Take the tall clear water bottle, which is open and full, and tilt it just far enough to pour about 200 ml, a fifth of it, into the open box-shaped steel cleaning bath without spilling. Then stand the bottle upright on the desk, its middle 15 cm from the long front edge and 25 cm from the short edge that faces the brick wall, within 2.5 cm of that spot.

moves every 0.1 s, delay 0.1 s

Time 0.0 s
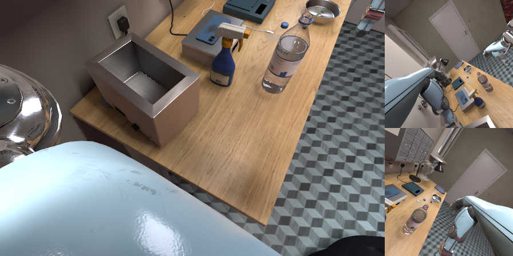C561 R570546332500600500555500583108t516523626i525655627m507655627r489656622l472656603e608519254 L487503331500600500445500417108t516477626i525345627m507345627r489344622l472344603e400493289

hold
R500501500501500501500
R501504501501500502500
R503508502503500503500
R505512504505500505500
R507518506506499508500
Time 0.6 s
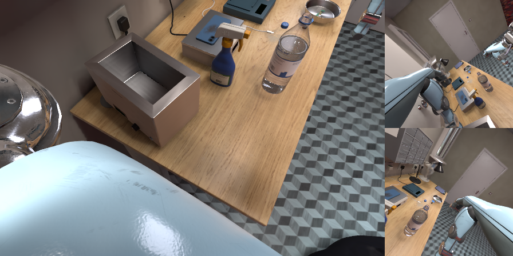C561 R571549333496600503555499583108t516523626i525655627m507655627r489656622l472656603e609521253 L487503332500600500445500417108t516477626i525345627m507345627r489344622l472344603e400493289

R509523508508499511500
R510528509510500513500
R512531510511500513500
R513534511511499514500
R513535512511499514500
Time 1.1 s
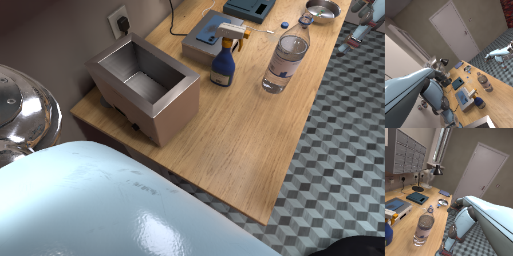C561 R575563338475595519554497584108t516523626i525655627m507655627r489656622l472656603e614535242 L487503332500600500445500417108t516477626i525345627m507345627r489344622l472344603e400493289

R513535511511500514500
R514535511512500515500
R514536512512500515500
R514537512512500514500
R514537511511500514500
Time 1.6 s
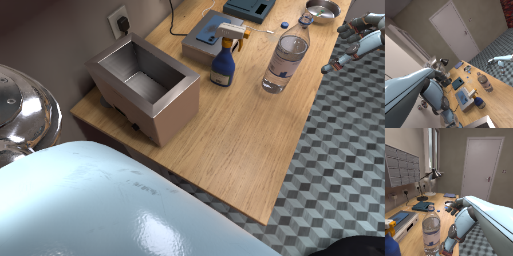C561 R581582346451579536554495584108t516523626i525655627m507655627r489656622l472656603e615555229 L487503332500600500445500417108t516477626i525345627m507345627r489344622l472344603e400493289

R514537511511500514500
R514536512511500514500e482539492
R513537512511500514500e478540497
R512537512512500515500e478534502
R511536513512500515500e482522510
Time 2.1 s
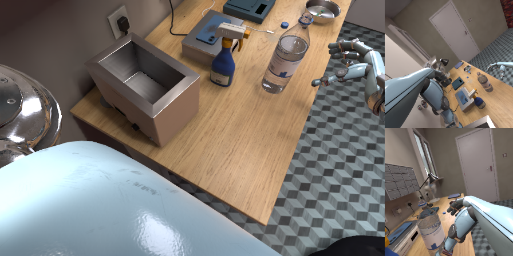C561 R587600353432555549554492584108t516523626i525655627m507655627r489656622l472656603e608573224 L487503332500600500445500417108t516477626i525345627m507345627r489344622l472344603e400493289

R510534513511501514500e488510519
R509531514511502514500
R505527513509501513500
R501522512508500511500
R498517510507500509500
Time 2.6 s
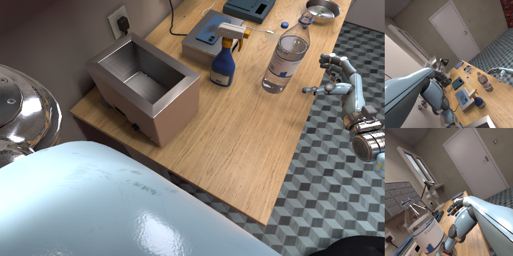C561 R591616360422525557556490582108t516523626i525655627m507655627r489656622l472656603e601579235 L487503332500600500445500417108t516477626i525345627m507345627r489344622l472344603e400493289

R496513508505501507500
R495508507503501505500
R495505505502500503500
R497502503
hold
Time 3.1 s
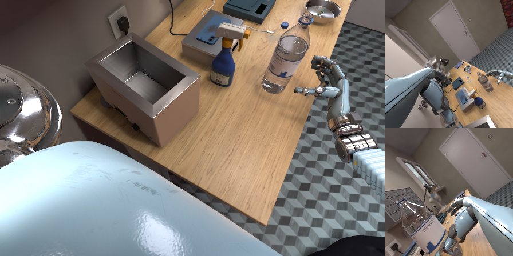C561 R589620364419512558557489582108t516523626i525655627m507655627r489656622l472656603e592582246 L487503332500600500445500417108t516477626i525345627m507345627r489344622l472344603e400493289

hold
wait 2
R497500502t500501500r500498500l500499501
R493500504t500504501i500497501m500498500
R487499508t500502500i500498500
R482499512t500504501i500496501
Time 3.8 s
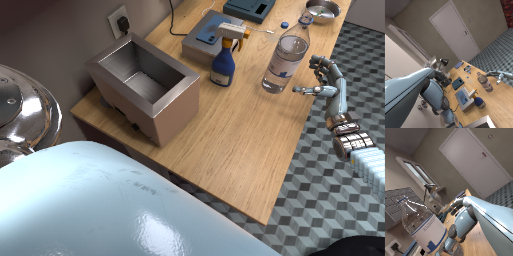C561 R587621365420512558557489581108t516524627i525655628m507655627r489654622l472655604e591582247 L487503332500600500445500417108t516477626i525345627m507345627r489344622l472344603e400493289

R477500517t500499500i500501500
R474500519t500499500i500500499
R475500518i500501499
R478500516
R482500513
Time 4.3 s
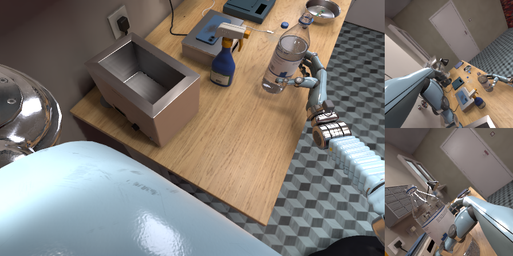C561 R575620373419512558557489582108t516525627i525653627m507653627r489654622l472655604e583584254 L487503332500600500445500417108t516477626i525345627m507345627r489344622l472344603e400493289

R486500510
R491500506
R495500504
R498500502
hold
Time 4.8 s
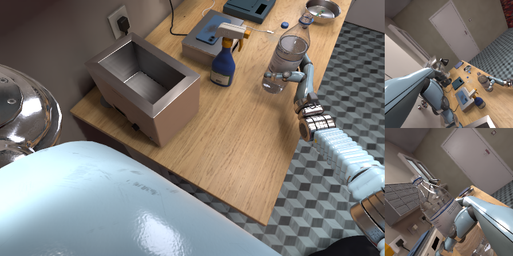C561 R569621378420512558557489581108t516525627i525653627m507653627r489654622l472655604e577584259 L487503331500600500445500417108t516477626i525345627m507345627r489344622l472344603e400493289

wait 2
R500500499
Rt500503499i500495500m500495500r500495500l500497502
hold
Rt500504499i500495500m500495500r500495500
Rt500503502i500495500m500495500r500495500l500495500
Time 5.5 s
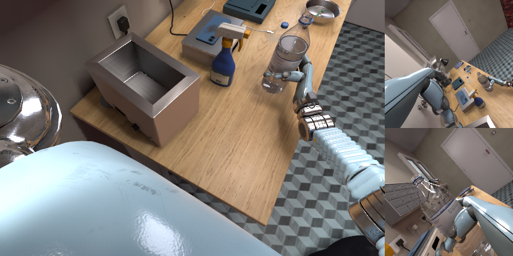C561 R568621378420512558557489581105t516528626i525649627m506650627r489650622l472652606e577584259 L487503332500600500445500417108t516477626i525345627m507345627r489344622l472344603e400493289

Rt500504502i500495500m500495500r500495500l500495500
Rt500504500i500495500m500495500r500495500l500495500
Rt500506499i500495500m500495500r500495500l500496500
Ri500494500m500495500r500495500l500495500
Ri500494500m500495500r500495500l500496500
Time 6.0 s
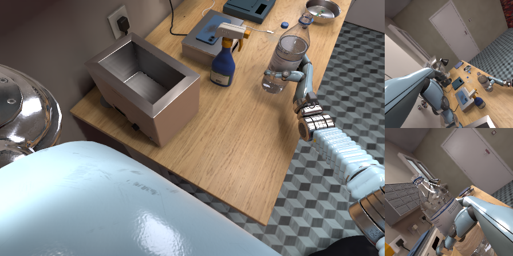C561 R568621378420512558557489581092t516533628i525642627m506642627r489643622l472645607e577584259 L487503332500600500445500417108t516477626i525345627m507345627r489344622l472344603e400493289

Rt500501499i500494500m500495500r500495500l500496499
Rt500498500i500500501m500495500r500495500l500496499
Rm500495500r500500501l500496500
Rm500495500r500501500l500495500
Rt500501500m500500501r500499500l500499500
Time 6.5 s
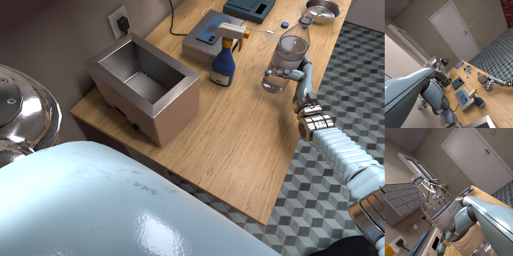C561 R568621378420512558557489581088t516532627i525638628m506635627r489637622l472638606e577584259 L487503332500600500445500417108t516477626i525345627m507345627r489344622l472344603e400493289

Rt500508501i500494500m500499500r500499500
Rt500516503i499489501m500496500r500497500l500499501
Rt500520503i499486501m500493500r500496500
Rm500493500l500497501
Ri500488501m500492500r500495501
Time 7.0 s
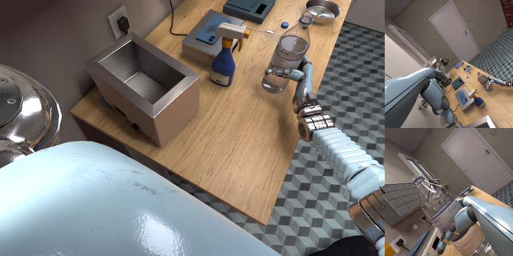C561 R568621378420512558557489581078t516539629i524634628m506633627r489636622l472637606e577584259 L487503332500600500445500417108t516477626i525345627m507345627r489344622l472344603e400493289

Rt500513500r500495501l501497501
Rr500495500
hold
hold
hold
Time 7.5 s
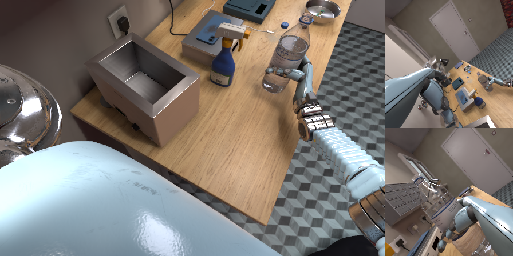C561 R568621378420512558557489581074t516541628i525632628m506631628r489633622l473635607e577584259 L487503332500600500445500417108t516477626i525345627m507345627r489344622l472344603e400493289

hold
hold
hold
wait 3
R500498500
R500497500
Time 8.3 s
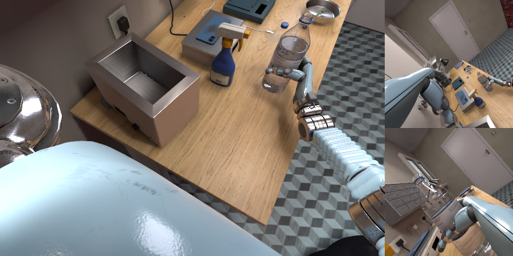C561 R568621378420512558557489581073t516541628i525632628m506631628r489633622l473635607e577584259 L487503332500600500445500417108t516477626i525345627m507345627r489344622l472344603e400493289

R500493500
R500488500
R499483501501500500500
R500482500
R500484499
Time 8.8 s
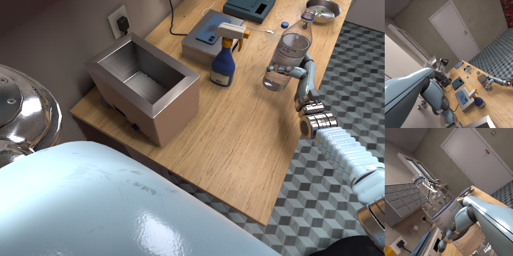C561 R567620383419512557557490582073t515541628i524631628m506631628r489633622l472635607e580586261 L487505336500600500446500416108t516477626i525345627m507345627r489344622l472344603e400495292

R500488499
R500492499
hold
hold
Rt502512501r500495500l499499500
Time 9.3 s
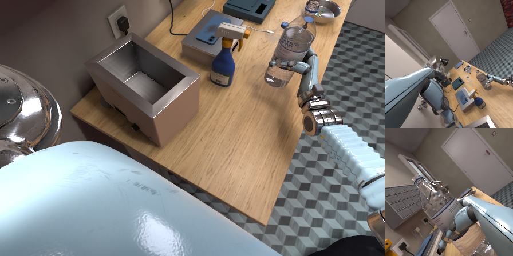C561 R568613378420512558557490581073t515541628i524631628m506630628r489633622l472635607e582584253 L487503332500600500445500417108t516477626i525345627m507345627r489344622l472344603e400493288

hold
R499498500
hold
R499495497500499499500
R498492495499498498500
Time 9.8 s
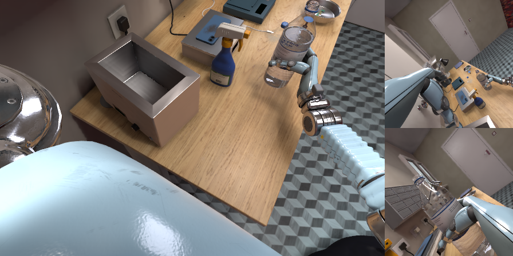C561 R568613378420512558557490581073t516542629i524631628m506630628r488633622l471634607e582584254 L487503332500600500445500417108t516477626i525345627m507345627r489344622l472344603e400493288

R497490492498497497500
R495488490497494497500
R494486487496491497500
R492484485495489495500
R490483482494488493500
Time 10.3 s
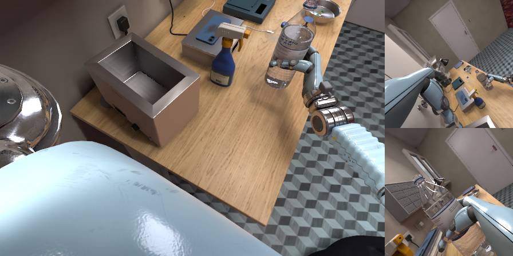C561 R566609374415517550549491586073t516542629i524631628m506630628r488633622l471634607e590581249 L487503332500600500445500417108t516477626i525345627m507345627r489344622l472344603e400493288

R488481481494487492500t501511501l501498500
R486482480493488490500 L499499498
R485483480493488487500
R483483480493489486500
R483483481493491485500
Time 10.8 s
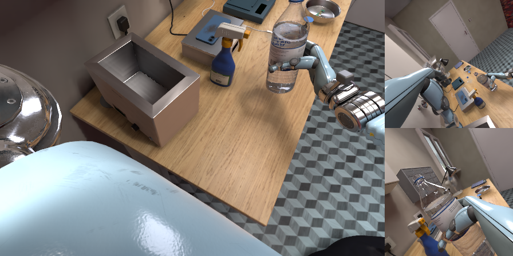C561 R558602363411536528529497596073t516542629i524631628m506630628r488633622l472634606e605563246 L487503331500600500445500417108t516477626i525345627m507345627r489344622l472344603e400493288

R480485481494491484500
R479485481494492484500
R476485481494493484500
R473485482494493484500
R470486482494493483500
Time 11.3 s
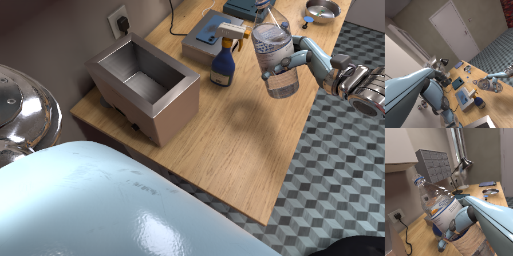C561 R547596352421561510514503599073t516542629i524631628m506630628r488633622l472634606e611546246 L487503331500600500445500417108t516477626i525345627m507345627r489344622l472344603e400493288

R468488483494494483500e495473516
R465489484495495483500e490479521
R463491485497496483500e486483525
R463493488499496484500e483487527
R465495490501497485500e480494527
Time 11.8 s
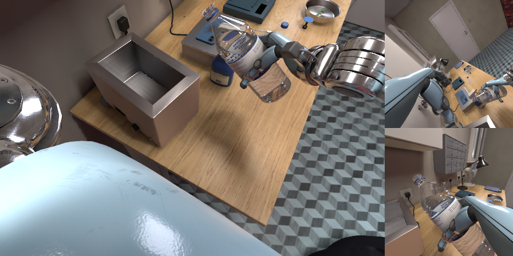C561 R530593342443582496507510599073t516542629i524631628m506630628r488633622l472634606e607536255 L487503331500600500445500417108t516477626i525345627m507345627r489344622l472344603e400493288

R469497493503498486500e477497527
R473498496504499488500e477499525
R478499498504499489500e480500521
R482499499504499491500e481500518
R486499499503500493500e483497515
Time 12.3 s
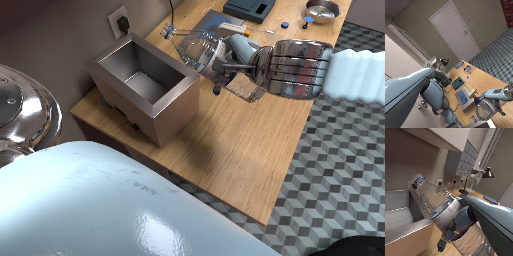C561 R515593339464593499506504600073t516542629i524631628m506630628r488633622l472634606e596535269 L487503331500600500445500417108t516477626i525345627m507345627r489344622l472344603e400493288

R489499499502500494500e486497512
R493498500e490497508
R496498500500499497500e494496505
R499497500e496496503
Rt500514500i500490500r500497500e498497501
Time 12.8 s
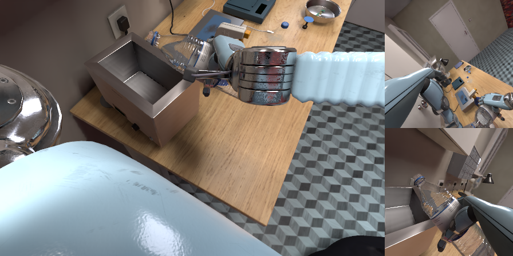C561 R510594340473596501506500600073t517542629i524631628m506630628r488633622l472634606e590535274 L487503331500600500445500417108t516477626i525345627m507345627r489344622l472344603e400493288

hold
hold
hold
Rt500518500i500486500m500491499
hold
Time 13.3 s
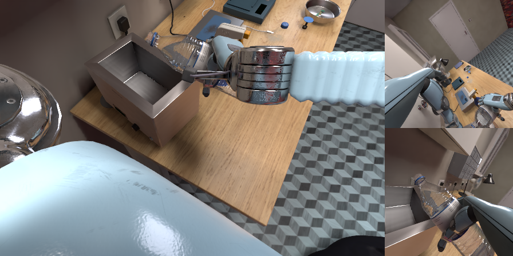C561 R510595340473596501506501600073t517542628i524631627m506630628r488633622l472634606e590535274 L487503331500600500445500417108t516477626i525345627m507345627r489344622l472344603e400493288

hold
R501496499
hold
R500496499t500518501i499486500m500490499
hold
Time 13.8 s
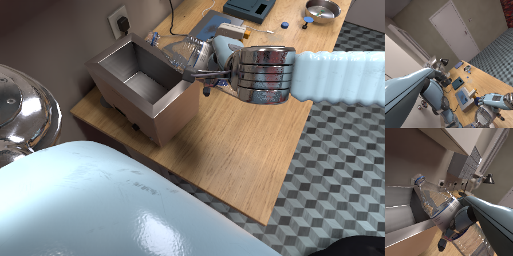C561 R510595340473596501506501600072t516542628i524631627m506630627r488633622l472634606e590535274 L487503331500600500445500417108t516477626i525345627m507345627r489344622l472344603e400493288

hold
hold
hold
hold
hold
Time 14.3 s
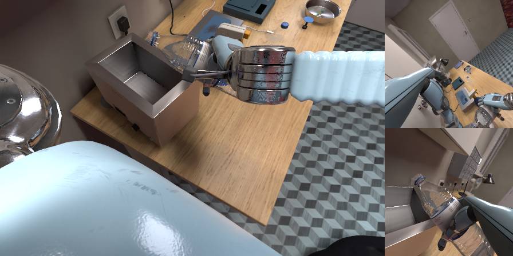C561 R510595340473596501506501600070t516544629i524631627m506630627r488633622l472634606e590535274 L487503331500600500445500417108t516477626i525345627m507345627r489344622l472344603e400493288

hold
R502497499500500497500
R503498498499500495500
R504498498499500493500
R504498499499500490500
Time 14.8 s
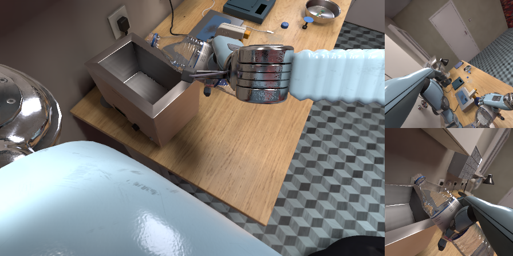C561 R510595339476597500506501600070t516544629i524631627m506630627r488633622l472634606e589534275 L487503331500600500445500417108t516477626i525345627m507345627r489344622l472344603e400493288

R505497499499499489500
R504497498498499489500
R503496499498499490500
R502496499499500492500
R502496499499500494500
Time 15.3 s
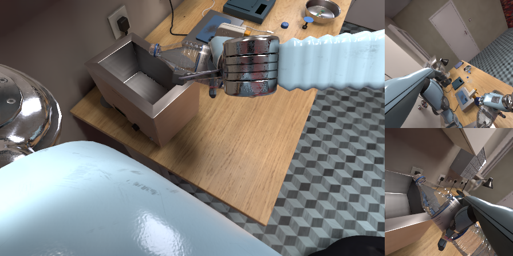C561 R513595339493600497505504600070t516544629i524631627m506630627r488633622l472634606e584528278 L487503331500600500445500417108t516477626i525345627m507345627r489344622l472344603e400493288

R501495499500500496500
R501496499500500497500
hold
R500496500
hold
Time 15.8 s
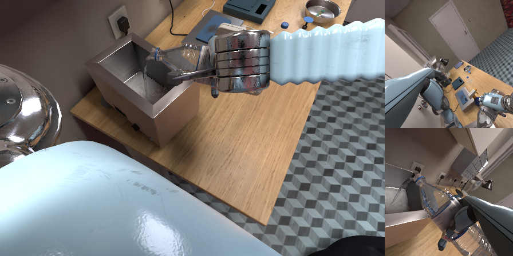C561 R514595339500600496505504600070t516544629i524631627m506630627r488633622l472634606e582525280 L487503331500600500445500417108t516477626i525345627m507345627r489344622l472344603e400493288

R500496499500500499500
R500496499
hold
hold
R500496499500500499500
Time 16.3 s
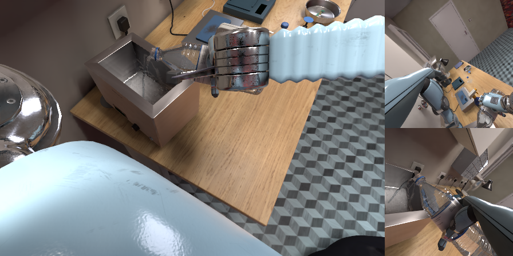C561 R514595339501600495505505600070t516544629i524631627m506630627r488633622l472634606e582525280 L487503331500600500445500417108t516477626i525345627m507345627r489344622l472344603e400493288

hold
R500497500501500499500
hold
R500497499500500499500
R500496499
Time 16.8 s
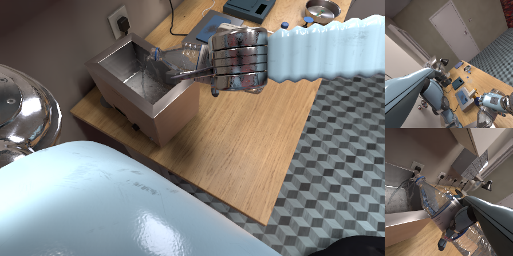C561 R514595339502600496505504600070t516544629i524631627m506630627r488633622l472634606e581525280 L487503331500600500445500417108t516477626i525345627m507345627r489344622l472344603e400493288

R500496499500500499500
hold
R501496499500500499500
hold
hold
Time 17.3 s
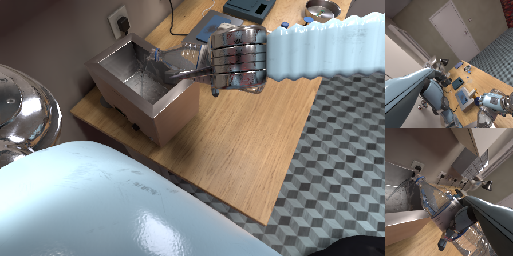C561 R514594339503600495505505600070t516544629i524631627m506630627r488633622l472634606e581524280 L487503331500600500445500417108t516477626i525345627m507345627r489344622l472344603e400493288

R500497500500500499500
hold
R500496499
R500496499501500499500
hold
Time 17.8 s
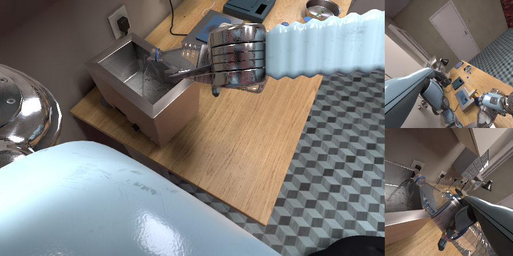C561 R515594339504600494505505600070t516544629i524631627m506630627r488633622l472634606e580524281 L487503331500600500445500417108t516477626i525345627m507345627r489344622l472344603e400493288

R499497499500500499500
hold
R500496500
R500496500500500499500
hold
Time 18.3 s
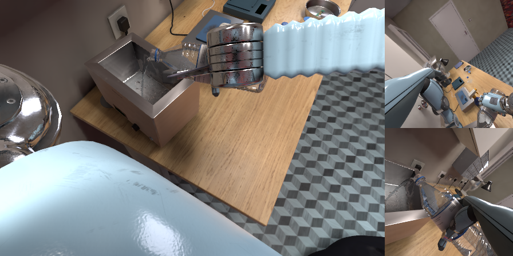C561 R514594339505600494506505600070t516544629i524631627m506630627r488633622l472634606e580523281 L487503331500600500445500417108t516477626i525345627m507345627r489344622l472344603e400493288

R500497499
hold
hold
R500498499501500501500
R500499499501500502500
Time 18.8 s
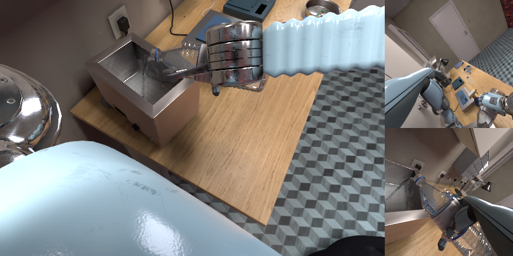C561 R515594339506600494506505600070t516544629i524631627m506630627r488633622l472634606e579523281 L487503331500600500445500417108t516477626i525345627m507345627r489344622l472344603e400493288

R500500499501500505500
R499501500502500508500
R498502500503500511500
R497501500503500513500
R497500500503500513500
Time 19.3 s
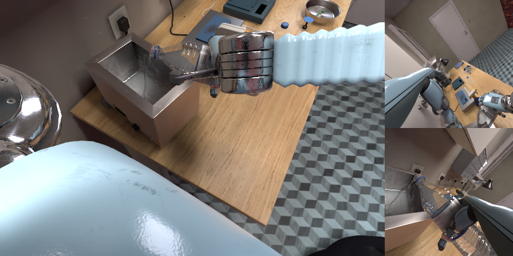C561 R513595339494600497505503600070t516544629i524631627m506630627r488633622l472634606e584527279 L487503331500600500445500417108t516477626i525345627m507345627r489344622l472344603e400493288

R496498500503500512500
R496498500502500509500
R497497500502500506500
R499497500501500503500
R500497499
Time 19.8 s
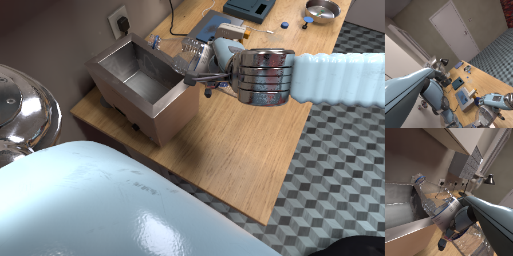C561 R510596340474597501505500600070t516544629i524630627m506630627r488633622l472634606e590535274 L487503331500600500445500417108t516477626i525345627m507345627r489344622l472344603e400493288

hold
hold
hold
hold
hold
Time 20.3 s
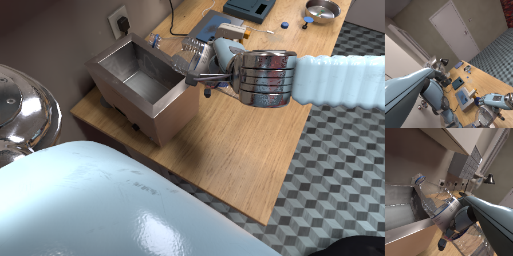C561 R510596339473596501505500600070t516544629i524630627m506630627r488633622l472634606e591536274 L487503331500600500445500417108t516477626i525345627m507345627r489344622l472344603e400493288

hold
hold
hold
hold
hold
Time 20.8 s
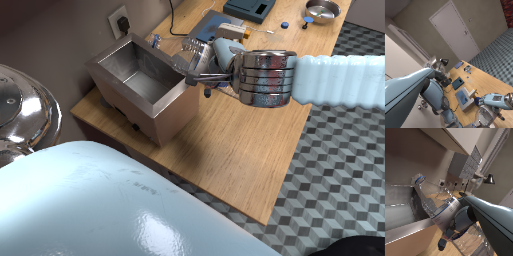C561 R510596339473596501505500600070t516544629i524630627m506630627r488633622l472634606e591536274 L487503331500600500445500417108t516477626i525345627m507345627r489344622l472344603e400493288

hold
hold
hold
hold
hold
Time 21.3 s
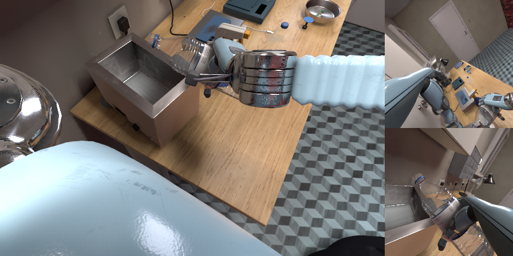C561 R510596339473596501505500600070t516544629i524630627m506630627r488633622l472634606e591536274 L487503331500600500445500417108t516477626i525345627m507345627r489344622l472344603e400493288

hold
hold
R502498500500499500500
R505498500500499502500
R510499499500499505500
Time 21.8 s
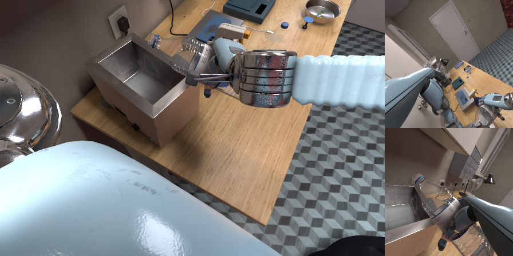C561 R510596340473596501504500600070t516544629i524630627m506630627r488633622l472634606e591536273 L487503331500600500445500417108t516477626i525345627m507345627r489344622l472344603e400493288

R514500499499498508500
R519502499498497511500
R524502499497497513500
R527503498497499515500
R526504496497500517500
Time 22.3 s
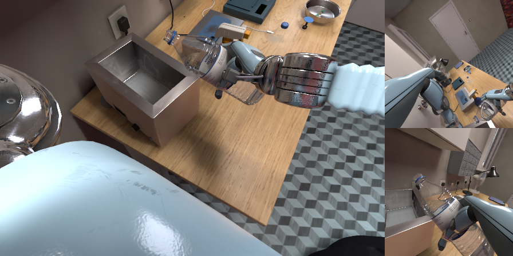C561 R518597339456590496499504600070t516544629i524630627m506630627r488633622l472634606e601539263 L487503331500600500445500417108t516477626i525345627m507345627r489344622l472344603e400493289

R524506496498502518500
R523506496498503518500
R521505496499504517500
R518505496501504517500
R516506496502504517500
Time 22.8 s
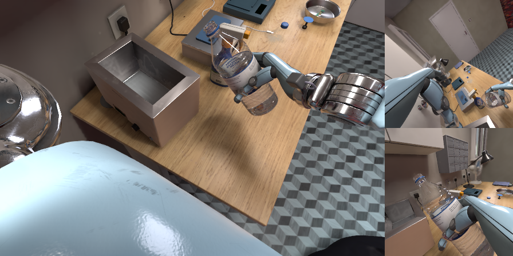C561 R530600338428569495501508600070t516544629i524630627m506630627r488633622l472634606e610546248 L487503331500600500445500417108t516477626i525345627m507345627r489344622l472344603e400493289

R516506496502505517500
R514506496503505517500
R513508495505505516500
R512510495506505516500
R511512496507504515500e491530484
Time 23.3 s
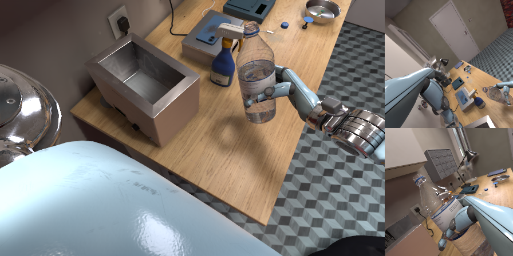C561 R537604336409542505507503600070t516544629i524630627m506630627r488633622l472634606e611561235 L487503331500600500445500417108t516477626i525345627m507345627r489344622l472344603e400493289

R510515496509504512500e489528489
R509518497509504510500
R507521497508504508500
R504522497508503505500
R502521498506502502500
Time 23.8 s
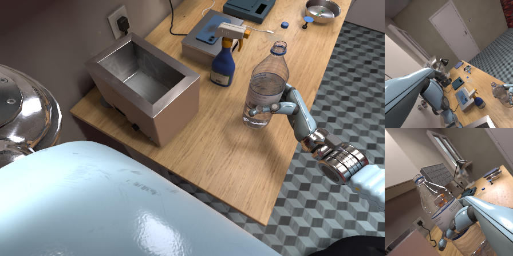C561 R542612335403518516515491598070t516544629i524630627m506630627r488633622l472634606e604576229 L487503331500600500445500417108t516477626i525345627m507345627r489344622l472344603e400493289

R501517499503501501500
R500511499
R500506499
R500502499
hold
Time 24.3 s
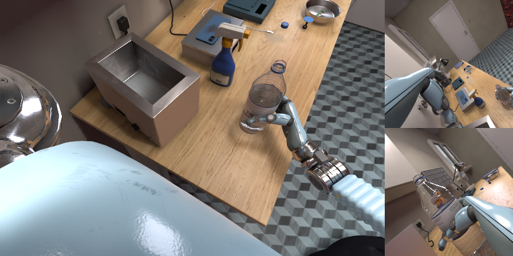C561 R543620334403514519517485597070t516544629i524630627m506630627r488633622l472634606e599583230 L487503331500600500445500417108t516477626i525345627m507345627r489344622l472344603e400493288

hold
R500502499500500500500t501508501i500493501m500495500r500498500l500499500
Rt499500500i500500501m500499500r500500501l499500500
Rt499498500i500502500m500502500r500502500l500502500
Rt499496499i500503500m500504500r500504500l500504500
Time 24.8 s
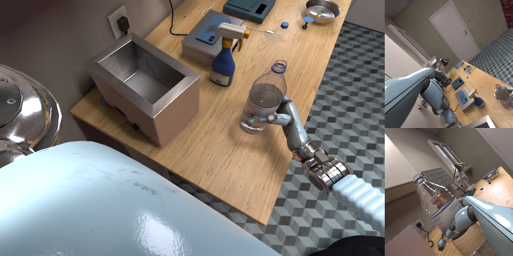C561 R543621335403514519517485597072t517543629i524632627m506630627r488633623l472634606e599583231 L487503331500600500445500417108t516477626i525345627m507345627r489344622l472344603e400493289

Rt499494500i500512500m500513500r500509499l500517497
Rt500481497i500521500m500521500r500524499l499523493
Rt500480496i500521499m500520499r500520499l501513498
Rt500487497i500516498m500512499r500511500l501504500
Rt500497500i500510498m500504500l501497503
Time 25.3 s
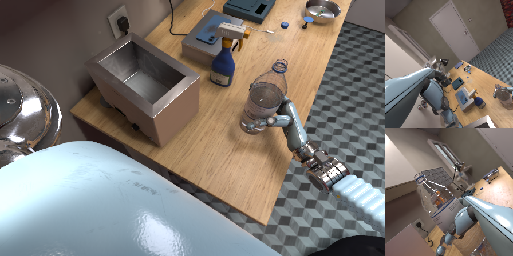C561 R543621334403514519517485597108t516525626i524655627m506652628r488656622l471657601e599583231 L487503331500600500445500417108t516477626i525345627m507345627r489344622l472344603e400493289

Ri500505499l501498502
R499500500i500500501l500500501
Ri500497502
Ri500495502
Ri500494502
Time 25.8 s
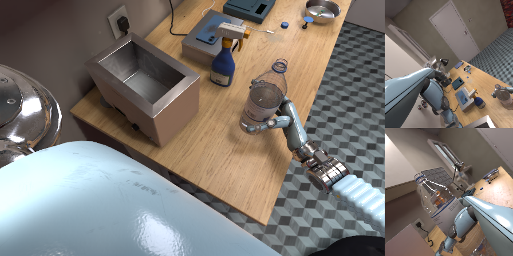C561 R543621335403514519517485597108t516523627i525664625m506656627r488657623l472656603e599583231 L487503331500600500445500417108t516477626i525345627m507345627r489344622l472344603e400493289

Ri500494502l500501499
Ri500494501
Ri500495501
hold
Rl499502498
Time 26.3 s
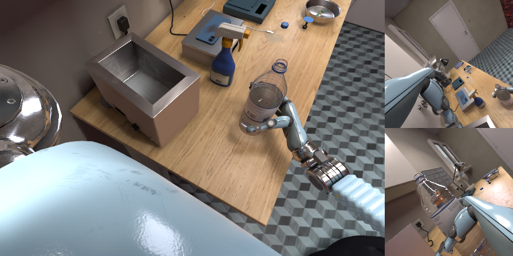C561 R543621335403514519517485597108t516522626i525655627m506656627r488657623l472655604e599583231 L487503331500600500445500417108t516477626i525345627m507345627r489344622l472344603e400493289

hold
Ri500499500
Rl499503497
hold
Ri500501500l499504497
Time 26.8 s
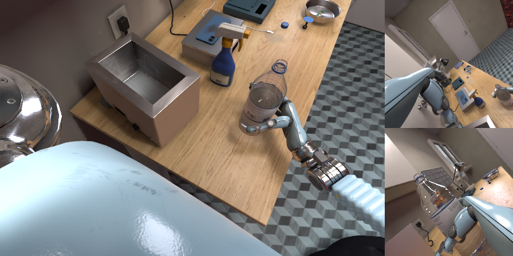C561 R543621334403514519517485597108t516522626i525654628m506656627r488657623l472654604e599583231 L487503331500600500445500417108t516477626i525345627m507345627r489344622l472344603e400493289

hold
Rl500502498
R501500500l500499501
R504500500
R508499500l500499501
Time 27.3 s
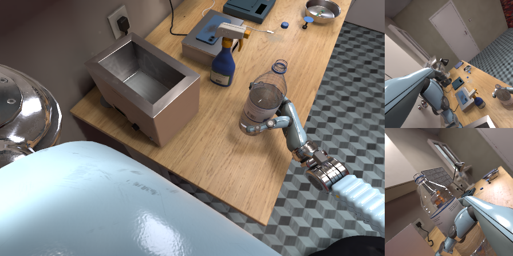C561 R543621334403514519517485597108t516522626i525655627m506656627r488657623l472657602e599583231 L487503331500600500445500417108t516477626i525345627m507345627r489344622l472344603e400493289

R512499499
R517499498
R523498498
R528497497
R532495495
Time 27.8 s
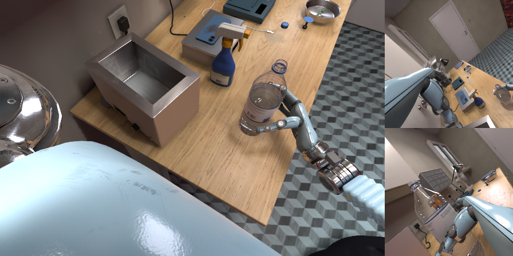C561 R551621334403514519517485597108t516522626i525655627m506656627r488657623l472656603e602580231 L487503331500600500445500417108t516477626i525345627m507345627r489344622l472344603e400493289

R534492494
R534490493
R530489493
R524489494
R517492496
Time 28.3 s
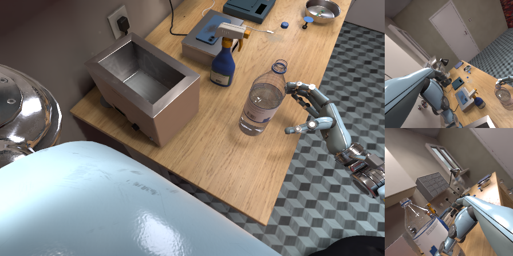C561 R568616331403514519517485597108t516522626i525655627m506656627r488657623l472656603e607572229 L487503331500600500445500417108t516477626i525345627m507345627r489344622l472344603e400493289

R511494498
R506496499 L500500500
hold
hold
hold
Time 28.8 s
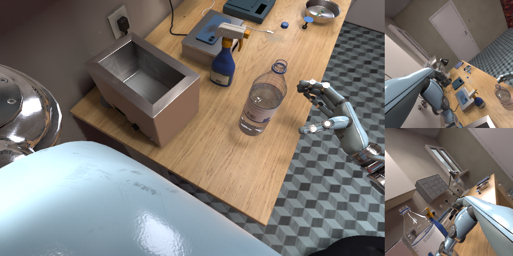C561 R574614330403514519517485597108t516522626i525655627m506656627r488657623l472656603e609569228 L487503331500600500445500417108t516477626i525345627m507345627r489344622l472344603e400493289

hold
hold
hold
hold
hold
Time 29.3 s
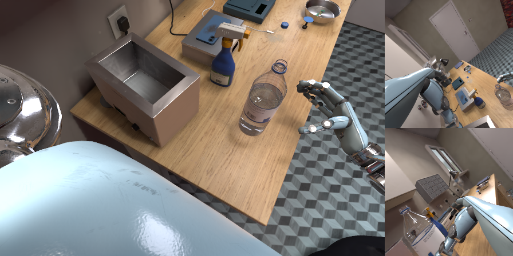C561 R574614330403514519517485597108t516522626i525655627m506656627r488657623l472656603e609569228 L487503331500600500445500417108t516477626i525345627m507345627r489344622l472344603e400493289

hold
hold
hold
hold
hold
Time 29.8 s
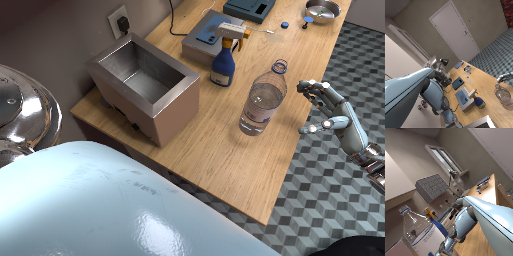C561 R574614330403514519517485597108t516522626i525655627m506656627r488657623l472656603e609569228 L487503331500600500445500417108t516477626i525345627m507345627r489344622l472344603e400493289

hold
hold
hold
hold
hold
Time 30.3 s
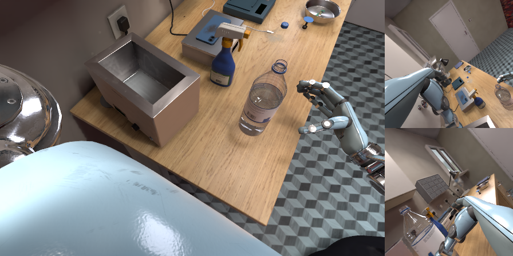C561 R574614330403514519517485597108t516522626i525655627m506656627r488657623l472656603e609569228 L487503331500600500445500417108t516477626i525345627m507345627r489344622l472344603e400493289

done
